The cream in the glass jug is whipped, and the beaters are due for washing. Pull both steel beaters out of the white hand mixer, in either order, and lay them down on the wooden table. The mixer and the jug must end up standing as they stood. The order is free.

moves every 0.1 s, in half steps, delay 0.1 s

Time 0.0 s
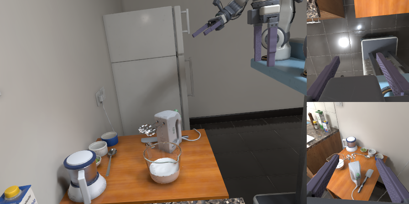C519 R553520535419539456456510589080e649452525 L574538411500600500505500600080e638452440

hold
R490514501502498499500 L487508511502496499500
R472534505504496499500 L464522531506492500500
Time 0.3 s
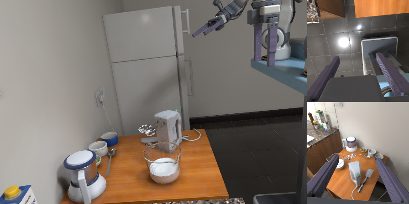C519 R553521535419539456456510589080e649452525 L574538411500600500505500600080e638452440

R454558507505494496500 L439538551510486499500
R444576508507492496496 L422548565512482498494
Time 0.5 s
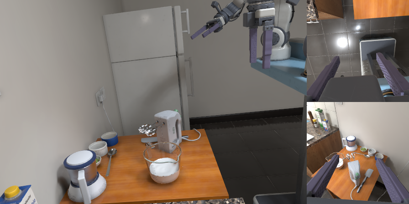C519 R550524535420539455455509589080e646452528 L571540414500600502502498600080e636452439

R442588504507490496500 L414554572514478498500
R444594502509490495497 L411556575516476499485
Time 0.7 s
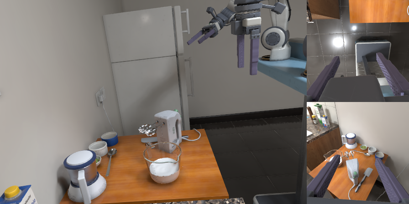C519 R545531536422542454452508588076e639452534 L563544420501600506496494600080e630452437

R447596498508490493500 L409556576516474499500
R450598495510490492497 L409554576518472498477
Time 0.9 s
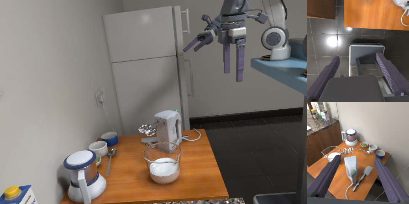C519 R539540536424544452450506586073e628453540 L555549427501599511488489599069e621453435

R455600491510490492500 L407554577518472498500
R460602488510490492497 L407556577519472500491
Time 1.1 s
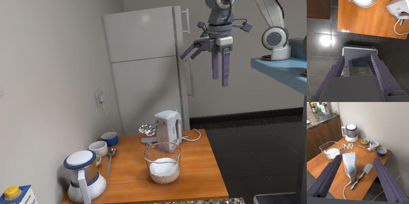C519 R535549536427547451447505585070e619456545 L547554434501599516479484597057e612456435

R464604486510490492500 L407556577519472500500
R468606487510490491497 L409554576519472500492
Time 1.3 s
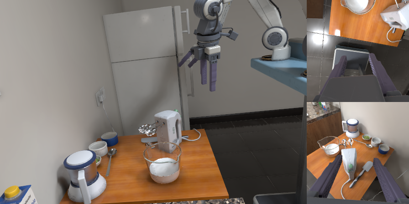C519 R531558534429551450444504583067e610460549 L539559441500598521471479594048e604459435

R474606483510490491500 L407554577518470498500
R477606482511490490500 L407554577518470498491
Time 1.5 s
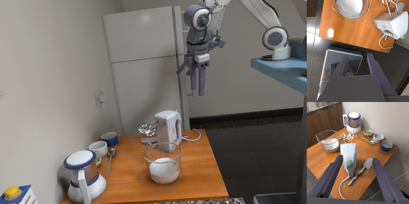C519 R528567533432554450442503581064e601465552 L531564448498596527463474589040e596463435

R482608478511488490500 L407554577519472500500
R486608477511488490500 L407554575519472500497
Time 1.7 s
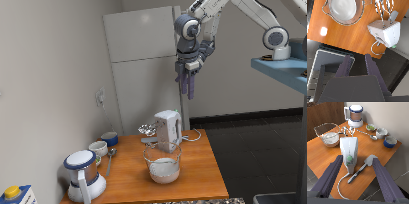C519 R526577531436558449439502579064e593471553 L522569455497595532455470584031e588468437

R491608478511488490500 L408556574519474500500
R494606477511488490497 L413562575518474498500
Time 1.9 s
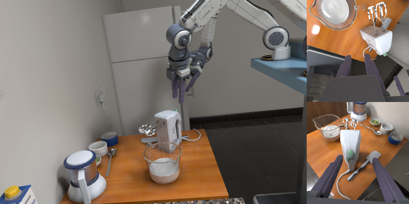C519 R525589529441562449435501576064e583480554 L512576463493592538446465576028e578477439

R499600477511488490497 L422568570516476499500
R503590478510488491500 L434572563515478499500
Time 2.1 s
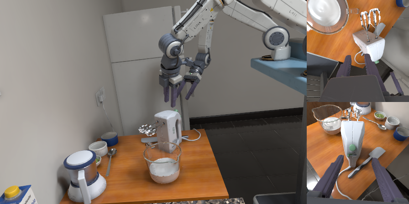C519 R525599527445566449432500574061e578486553 L504582470491590542440462570028e572484441

R505576482508490493500 L452570552511484501500
R506562485506492494500 L469564540507490502500
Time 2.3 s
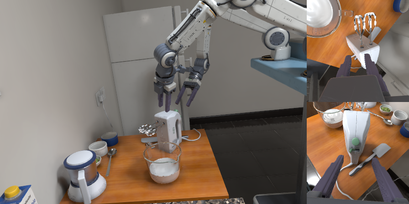C519 R525605525448568449430500572061e576489553 L501587474490589544437460566028e569487442

R505540490505494496500 L483546525
R503520495 L492524513
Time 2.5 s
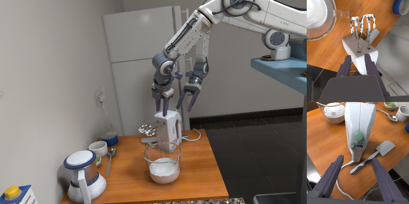C519 R525611524450570449428500570061e572494552 L498594478488588546435458563028e565494444

hold
hold
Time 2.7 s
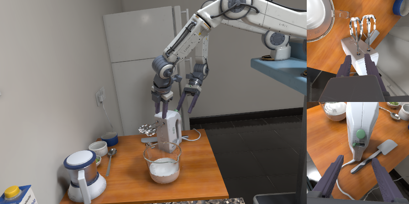C519 R526612524451571449428500569061e572495552 L497594478488588546435458563028e565495445

hold
R491522492 L497512505
R482548483 L495526510
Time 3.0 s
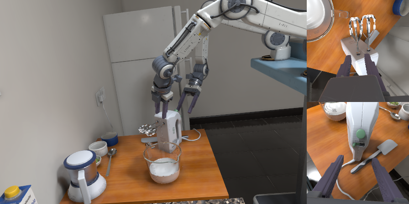C519 R525612524451571449428500569061e572495552 L497595478487588546435458563028e565495445

R469572470 L492544520
R460578462 L490550522
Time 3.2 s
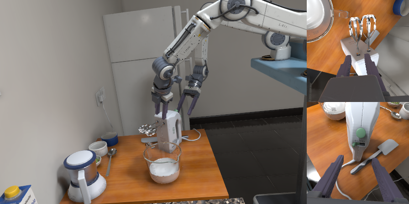C519 R523617522451571449428500569061e568502550 L497597480487588546435458563028e563498446

R459572459 L491550524
R462560460 L490546522
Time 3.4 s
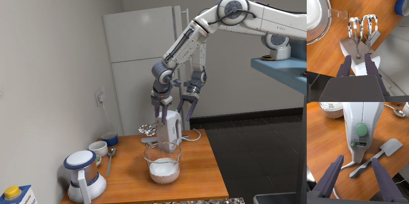C519 R521622519451571449428500569061e566505549 L496601481487588546435458563028e562500446

R469544468 L494540521
R475532476 L495534518
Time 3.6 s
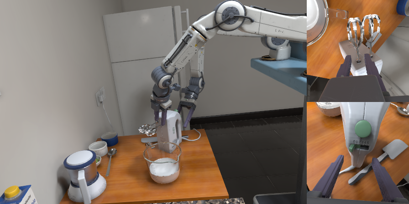C519 R517628515451571449428500569061e563511546 L495605483488588546435458563028e561504448

R487518487 L496528514
L497520511
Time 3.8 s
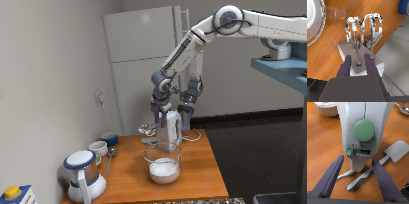C519 R514632513451571449428500569061e562516543 L495609485487588546435458563028e559508449

R500502500 L498512507
hold
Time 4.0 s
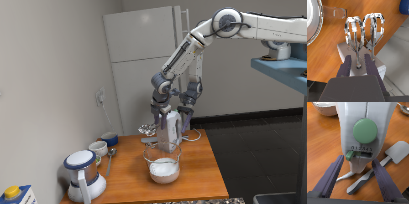C519 R514632512451571449428500569061e562516543 L494611486487588546435458563028e559509450

R500500500
R500500500500500500460
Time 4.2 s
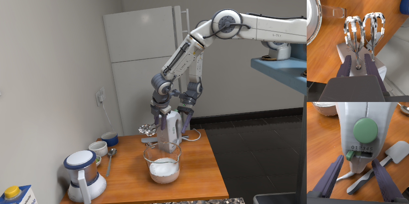C519 R514632512451571449428500569061e562516543 L494611486487588546435458563028e559509450

R500500500500500500460
R500500500500500500460
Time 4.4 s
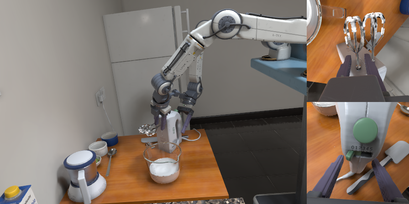C519 R514632512451571449428500569052e562516543 L494611487487588546435458563028e559509450

R500500500500500500490
R500500500500500500490
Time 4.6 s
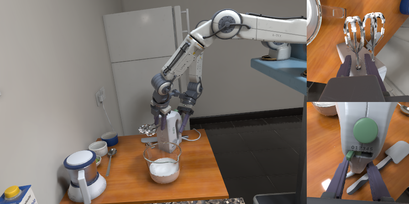C519 R514633512451571449428500569035e562516543 L494611487487588546435458563028e559509450

R500500500500500500490
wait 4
L500500500500500500472
hold
hold
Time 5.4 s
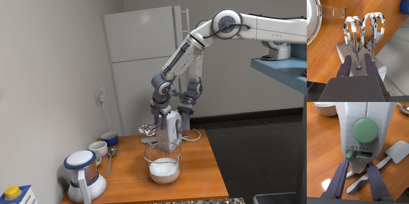C519 R514633512451571449428500569035e562516543 L494611487487588546435458563016e559509450

hold
L497500497
L494500494
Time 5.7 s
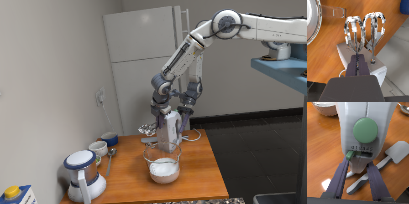C519 R514633512451571449428500569035e562516543 L494611486487588546435458563004e559509450

L487500487
L483498480
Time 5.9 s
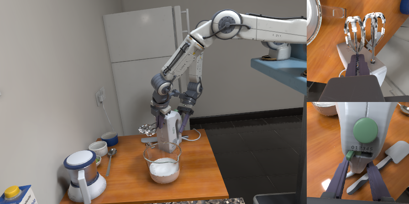C519 R514632512451571449428500569035e562516543 L494611486488588546435458563004e559510449

L477498474
L470498468
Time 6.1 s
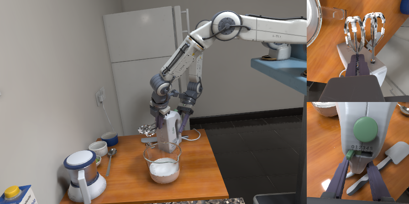C519 R514632512451570449428500569035e562516542 L494612486489588547435458564004e558511449

L465498463
L461498458
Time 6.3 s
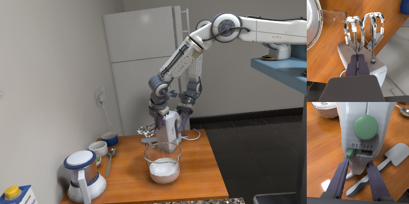C519 R513631511450570449428500569035e562516542 L493612485490588547435458564004e558512448

L477500474
L487500487
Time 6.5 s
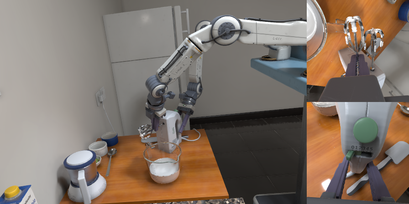C519 R514633512451570449428500569035e562516543 L489611481488588546435458563004e557514446

hold
hold
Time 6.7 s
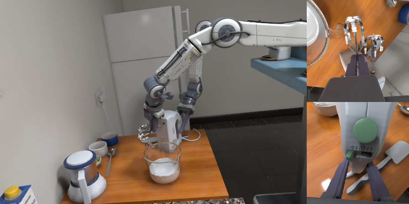C519 R514633512451570449428500569035e562516543 L487611479487588546435458563004e557516445

hold
hold
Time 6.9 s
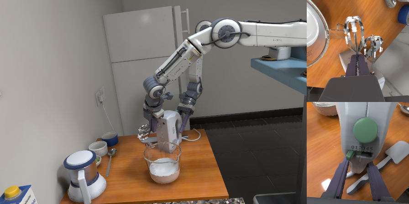C519 R514633512451570449428500569035e562516543 L487611479487588546435458563004e557516445

hold
hold
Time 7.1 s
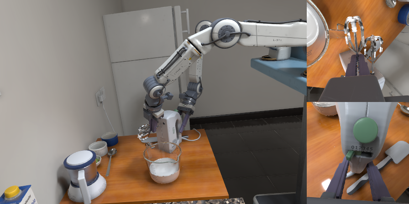C519 R514633512451570449428500569035e562516543 L487611479487588546435458563004e557516445

hold
hold
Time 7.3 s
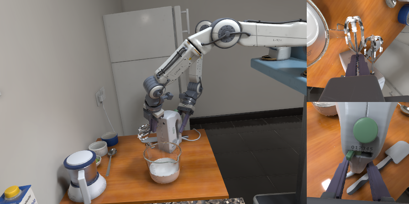C519 R514633512451570449428500569035e562516543 L487611479487588546435458563004e557516445

L524490482500496500500
L550480467502494499500
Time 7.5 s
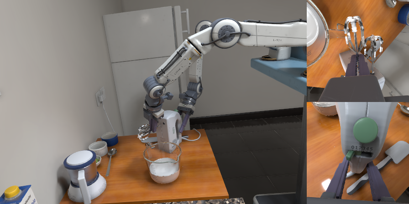C519 R514633512451570449428500569035e562516543 L488611478487588546435458563004e557514445

L584476466501486497500
L605484480501478496500
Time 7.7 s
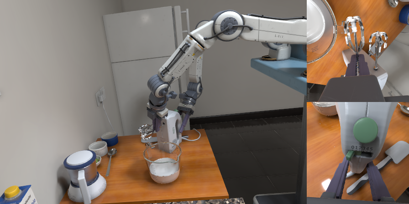C519 R514633512451570449428500569035e562516543 L492609476486588546433457561004e558510444

L619496503501472496500
L623508521500470494500
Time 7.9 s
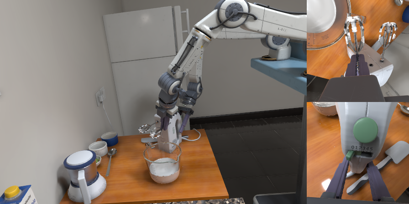C519 R514633512451570449428500569035e562516543 L502608474483588545429458556004e562501443

L617522529500470494500
L607534530500470494500
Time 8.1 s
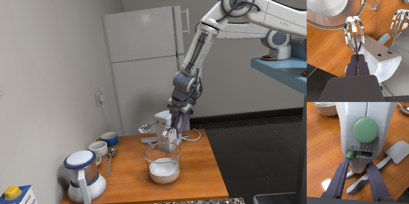C519 R514633512451570449428500569035e562516543 L515609477480588543422459547004e567491446

L590556525500470494500
L569582519500470494500
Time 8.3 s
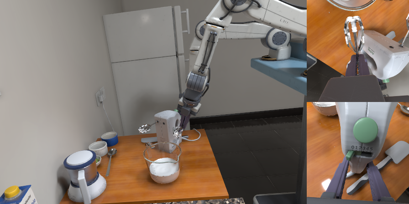C519 R514633512451570449428500569035e562516543 L524613480477588542417460539004e568490449

L546604512499472496500
L522614503499472496500
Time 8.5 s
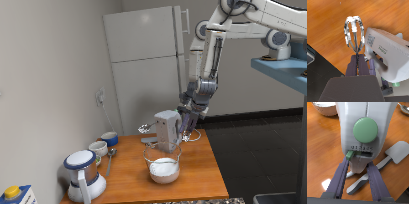C519 R514633512451571449428500569035e562516543 L529622482475589539413462532004e565496452

L508608499499478498500
L499596498500486500500
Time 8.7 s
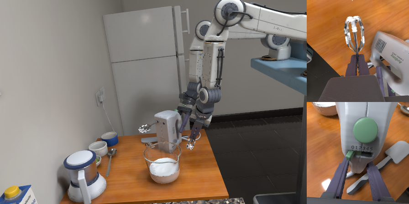C519 R514633512451571449428500569035e562516543 L530633481474589537411463525004e562504455

L497576499
L497556499
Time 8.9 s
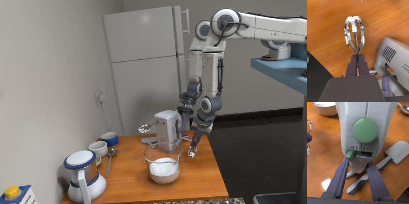C519 R514633512451571449428500569035e562516543 L530640481472589536410463523004e559511455

L500534500
L500516500
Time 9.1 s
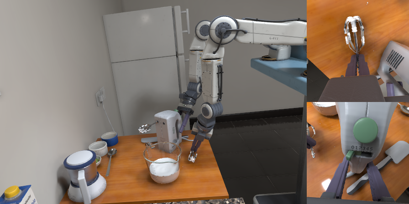C519 R514633512451571449428500569035e562516543 L529644481472589537410462523004e559514456

hold
hold
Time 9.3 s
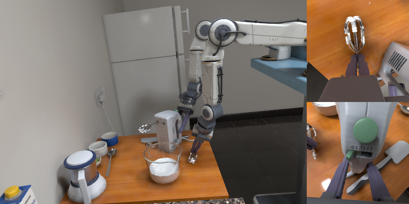C519 R514633512451571449428500569035e562516543 L530645481472589536410462523004e558516456

L500502500500500500510
hold
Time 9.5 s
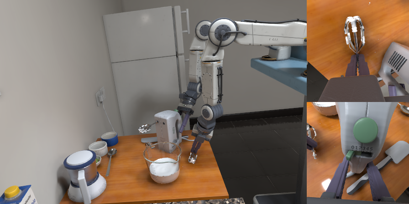C519 R514633512451571449428500569035e562516543 L530645481472589536410462523009e558516456

hold
hold
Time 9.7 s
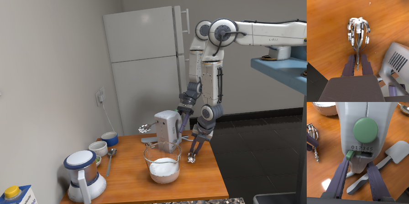C519 R514633512451571449428500569035e562516543 L530645481472589536410462523014e558516456

L502492499
L503464495
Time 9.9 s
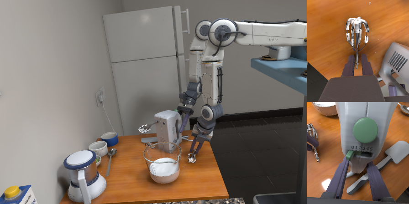C519 R514633512451571449428500569035e562516543 L530645481472589536410462523014e558516456

L501432491500502500503
L493402492500510500500
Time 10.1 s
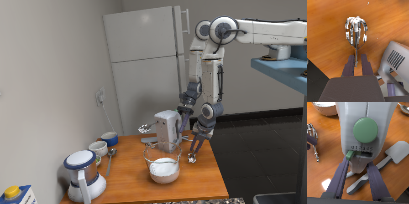C519 R514633512451571449428500569035e562516543 L530642481472589536410462523014e559514456

L484386495501520502506
L473378500501526502500
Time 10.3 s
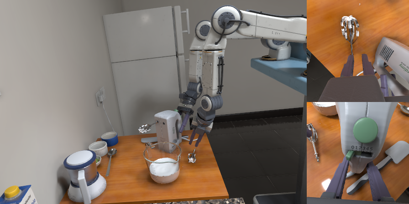C519 R514633512451571449428500569035e562516543 L529630480473589538412462528023e562502453

L463378504501528504505
L453382505499530504500
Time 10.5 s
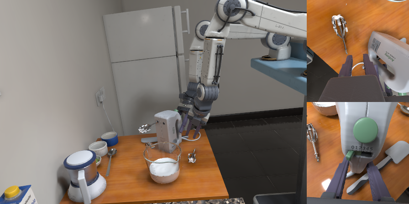C519 R514633512451571449428500569035e562516543 L526621480475588540414461533028e564497452

L446390507499530504500
L429406508499530503500
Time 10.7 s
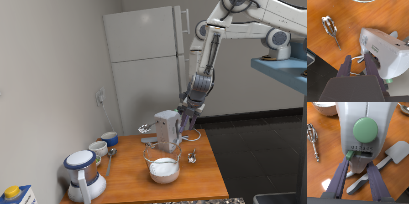C519 R514633512451570449428500569035e562516543 L521608481478588543419459543028e570488449

L411426510499532503500
L394450511497530503500
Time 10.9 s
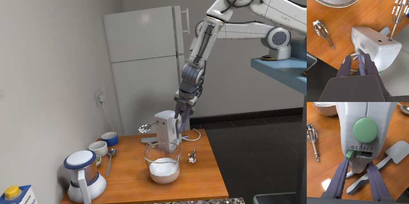C519 R514633512451570449428500569035e562516543 L515602482480588544423459548028e570487448

L387472514497528503500
L390504523499522503500
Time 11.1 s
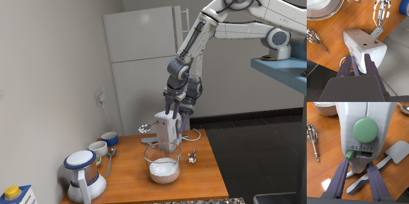C519 R514633512451570449428500569035e562516543 L505598483484588545428458556028e569489448

L401530532499518503500
L429554540
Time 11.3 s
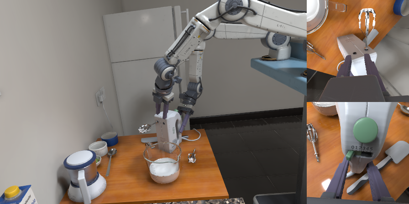C519 R514633512451570449428500569035e562516543 L496598485487588545432459561028e564496448

L457562541
L478558535
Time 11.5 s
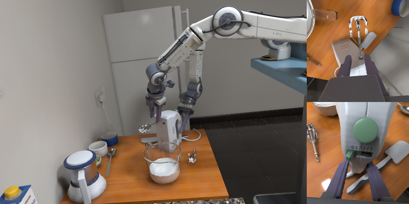C519 R514633512451570449428500569035e562516543 L490604489488588545434459563028e560507450

L488546527
L494528515
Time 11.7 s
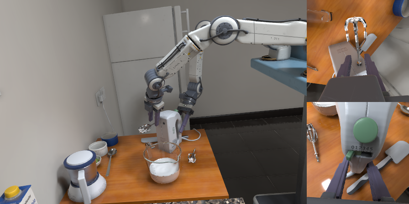C519 R514633512451570449428500569035e562516543 L488609492488588545435459563028e558514452

hold
hold
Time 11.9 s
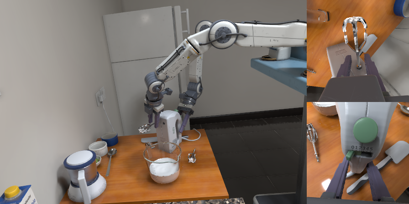C519 R514633512451570449428500569035e562516543 L488611493488588546435458563028e557517453

hold
L500498500500500500473
hold
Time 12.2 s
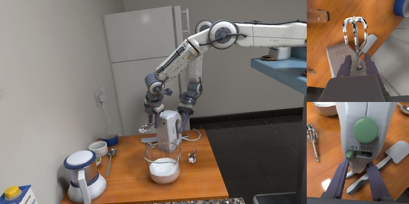C519 R514633512451570449428500569035e562516543 L487611493487588546435458563028e557517453

hold
L500500500
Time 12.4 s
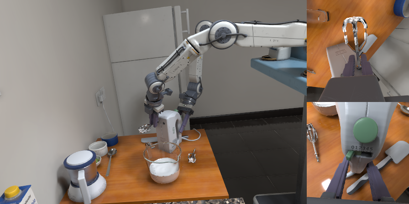C519 R514633512451570449428500569035e562516543 L487611493487588546435458563004e557517453

hold
L497500497
L491500492
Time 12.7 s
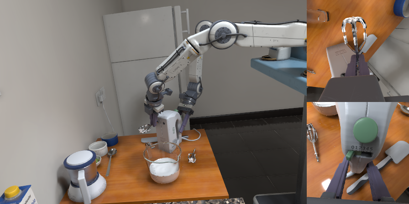C519 R514633512451570449428500569035e562516543 L487611493487588546435458563004e557517453

L484500484
L478500478
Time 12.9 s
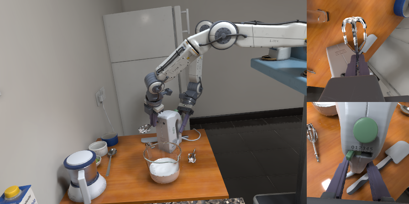C519 R514632512451571449428500569035e562516543 L487611493488588546435458563004e557518453

L474500473
L468498466
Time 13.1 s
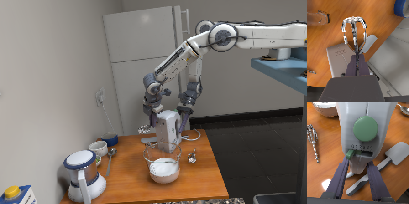C519 R513632512451570448427500569035e562516542 L486611492489588547435458563004e557520452

L462498462497498505500
L462498460
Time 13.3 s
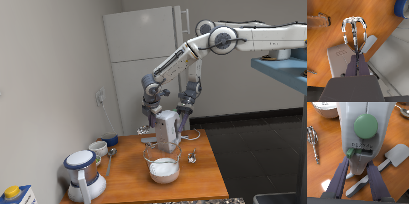C519 R513631511451570448427500568035e562516542 L485612491490588547435459563004e556522451

L481500479
hold
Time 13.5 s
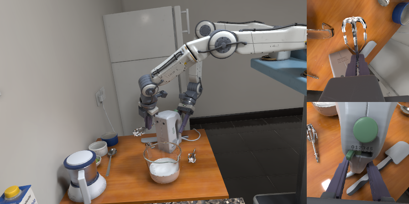C519 R514633512451570449428500569035e562516543 L481611487488588546435458563004e556525449

hold
hold
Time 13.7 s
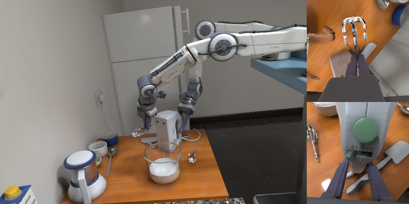C519 R514633512451570449428500569035e562516543 L480611485487588546435458563004e555527448

hold
hold
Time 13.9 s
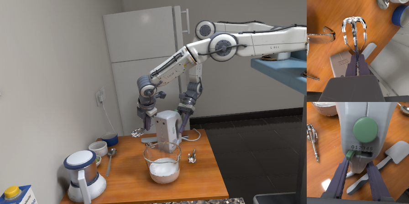C519 R514633512451570449428500569035e562516543 L480611485487588546435458563004e555527448

hold
hold
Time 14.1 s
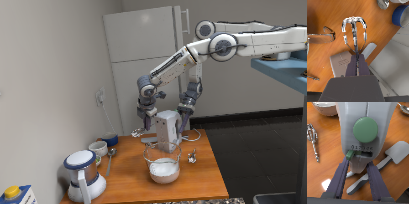C519 R514633512451570449428500569035e562516543 L480611485487588546435458563004e555527449

hold
hold
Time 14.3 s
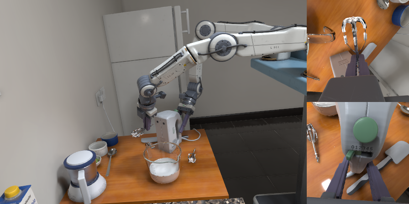C519 R514633512451570449428500569035e562516543 L480611485487588546435458563004e555527449

hold
R501498502500500500527 L499484477500496500500
L502472453500492500500
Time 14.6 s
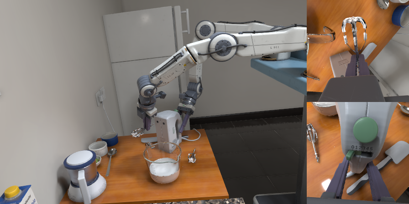C519 R514633512451570449428500569035e562516543 L480611485487588546435458563004e555527449

L524472439501488497500
L553486443501486497500
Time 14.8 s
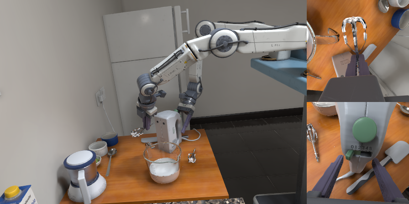C519 R514632512451570449428500569062e562516543 L480609481486588546433458561004e556523447

R503496501 L579496447501484497500
R511486509 L598502447499480496500
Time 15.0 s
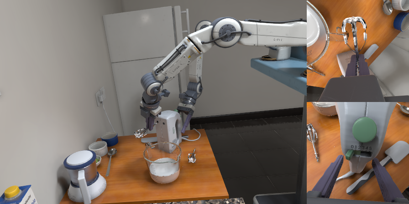C519 R514632513451570449428500569062e562516543 L485608476484588546430458558004e557515444

R521472518 L610508445499478496500
R529458531 L619512444498478494500
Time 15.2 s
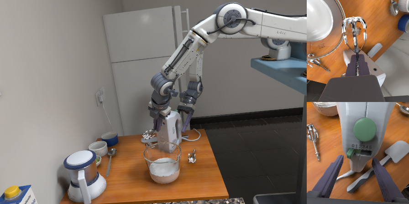C519 R515631513451570449428500569062e562515543 L494608471482588545426458553004e560505442

R535448537 L621512444500478494500
R538442540 L621510446500476494500
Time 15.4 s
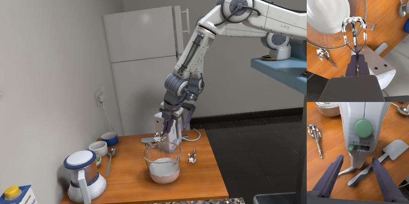C519 R518627516451570449428500569062e563512545 L504609466480588543422459548004e563497439

R540444539 L619514444501476496500
R537448536 L617522445499476496500
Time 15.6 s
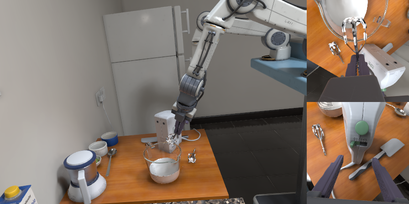C519 R522621521451570449428500569062e567504550 L518610460477588541417460540004e568489435

R531458532 L608542450499478496500
R523464526 L586570459499480496500
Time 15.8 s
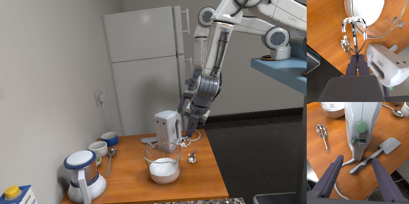C519 R525617523451570449428500569062e568501552 L525612456475588540415461535004e569488434

R516474518 L560596472501480496500
R509486510 L532612483501482497500
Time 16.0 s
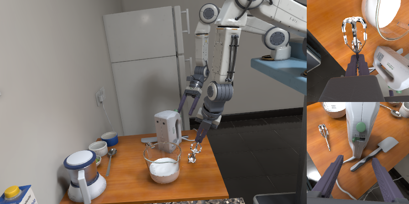C519 R527614526451570449428500569062e571498554 L533618453474589538413462530004e568489431

L512612492499486498500
L503602497
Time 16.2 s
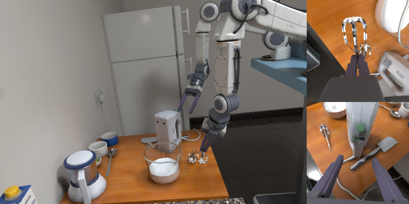C519 R528613526451570449428500569062e572496555 L536629451473589537411463524004e564497429

L500584500
L500562500
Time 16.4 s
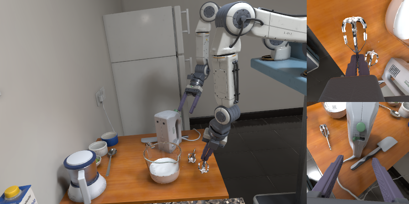C519 R528613526451570449428500569062e572496555 L536638451473589537410463523004e560506429

L497542499
hold
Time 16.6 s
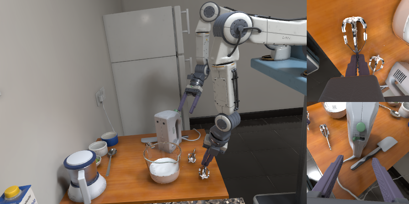C519 R528613526451570449428500569062e572496555 L536643451473589536410463523004e558512429

L500508500
hold
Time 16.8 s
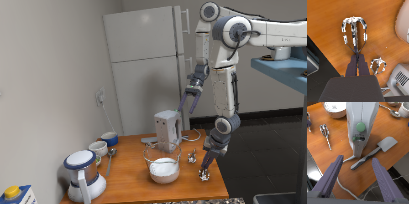C519 R528613526451570449428500569062e572496555 L536645451472589536410463523004e558515428

hold
L501500502502500499510
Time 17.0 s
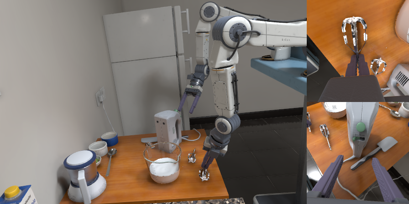C519 R528613526451570449428500569062e572496555 L536645451472589536410463523004e557515429

hold
hold
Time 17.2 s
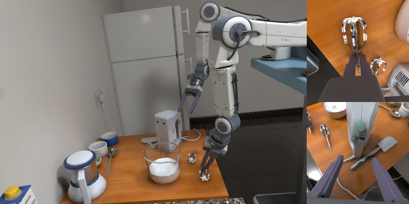C519 R527613526451570449428500569062e572496555 L536645451472589536410463523014e557515429

L500500500
L499498498
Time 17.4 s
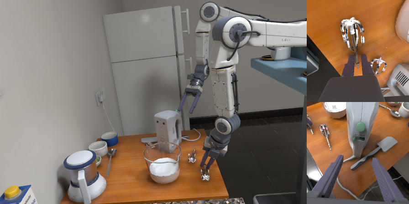C519 R528613526451570449428500569062e572496555 L536645451472589536410463523014e557515429

L503478495
L507450489500500500517
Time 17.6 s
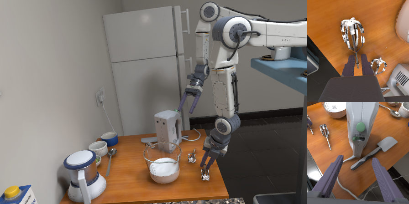C519 R527613526451570449428500569062e572496555 L536645451472589536410463523014e557515428

L512418486
L515400480500500500530
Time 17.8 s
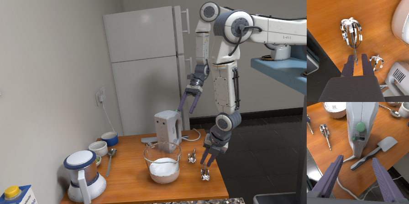C519 R527613526451570449428500569062e572496555 L536640450472589536410463523030e559511428

L517394480
L517398480500500500504
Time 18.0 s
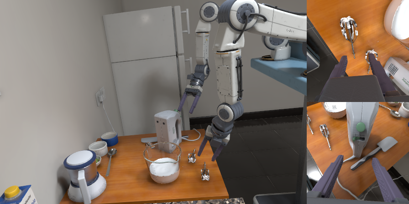C519 R528613526451570449428500569062e572496555 L538628448472589536410463523046e564498426

L513412483
L512428486
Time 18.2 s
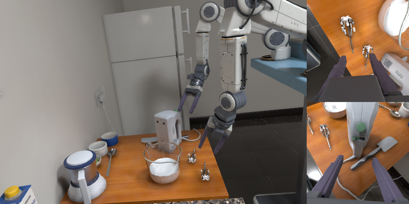C519 R527613526451570449428500569062e572496555 L539621446472589536410462523050e566494426

L508454491
hold
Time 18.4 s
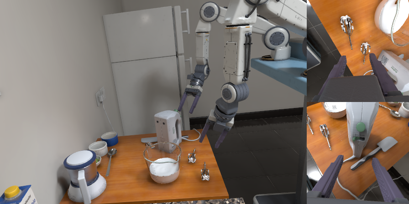C519 R527613526451570449428500569062e572496555 L540615445472589536410462523050e571487425

hold
hold
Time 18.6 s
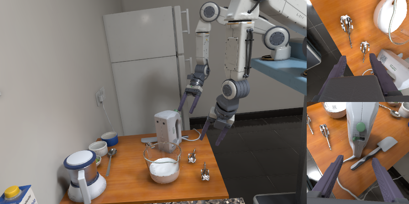C519 R527613526451570449428500569062e572496555 L540613445472589536410463523050e572485425

hold
L500500500
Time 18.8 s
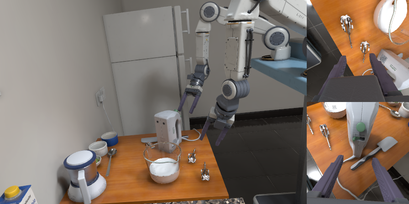C519 R528613526451570449428500569062e572496555 L540613445472589536410463523050e572485425

hold
hold
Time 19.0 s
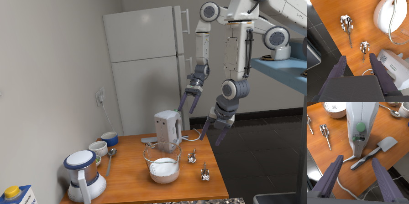C519 R528613526451570449428500569062e572496555 L540613445472589536410463523050e572485425

hold
hold
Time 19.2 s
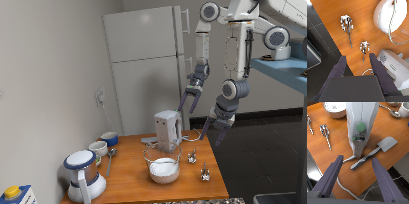C519 R528613526451570449428500569062e572496555 L540613445472589536410463523050e572485425

hold
hold
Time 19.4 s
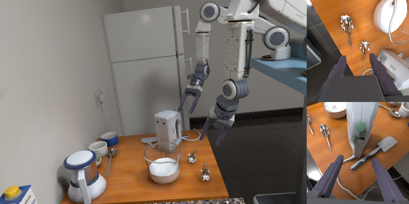C519 R528613526451570449428500569062e572496555 L540614445472589536410463523050e572485425

done
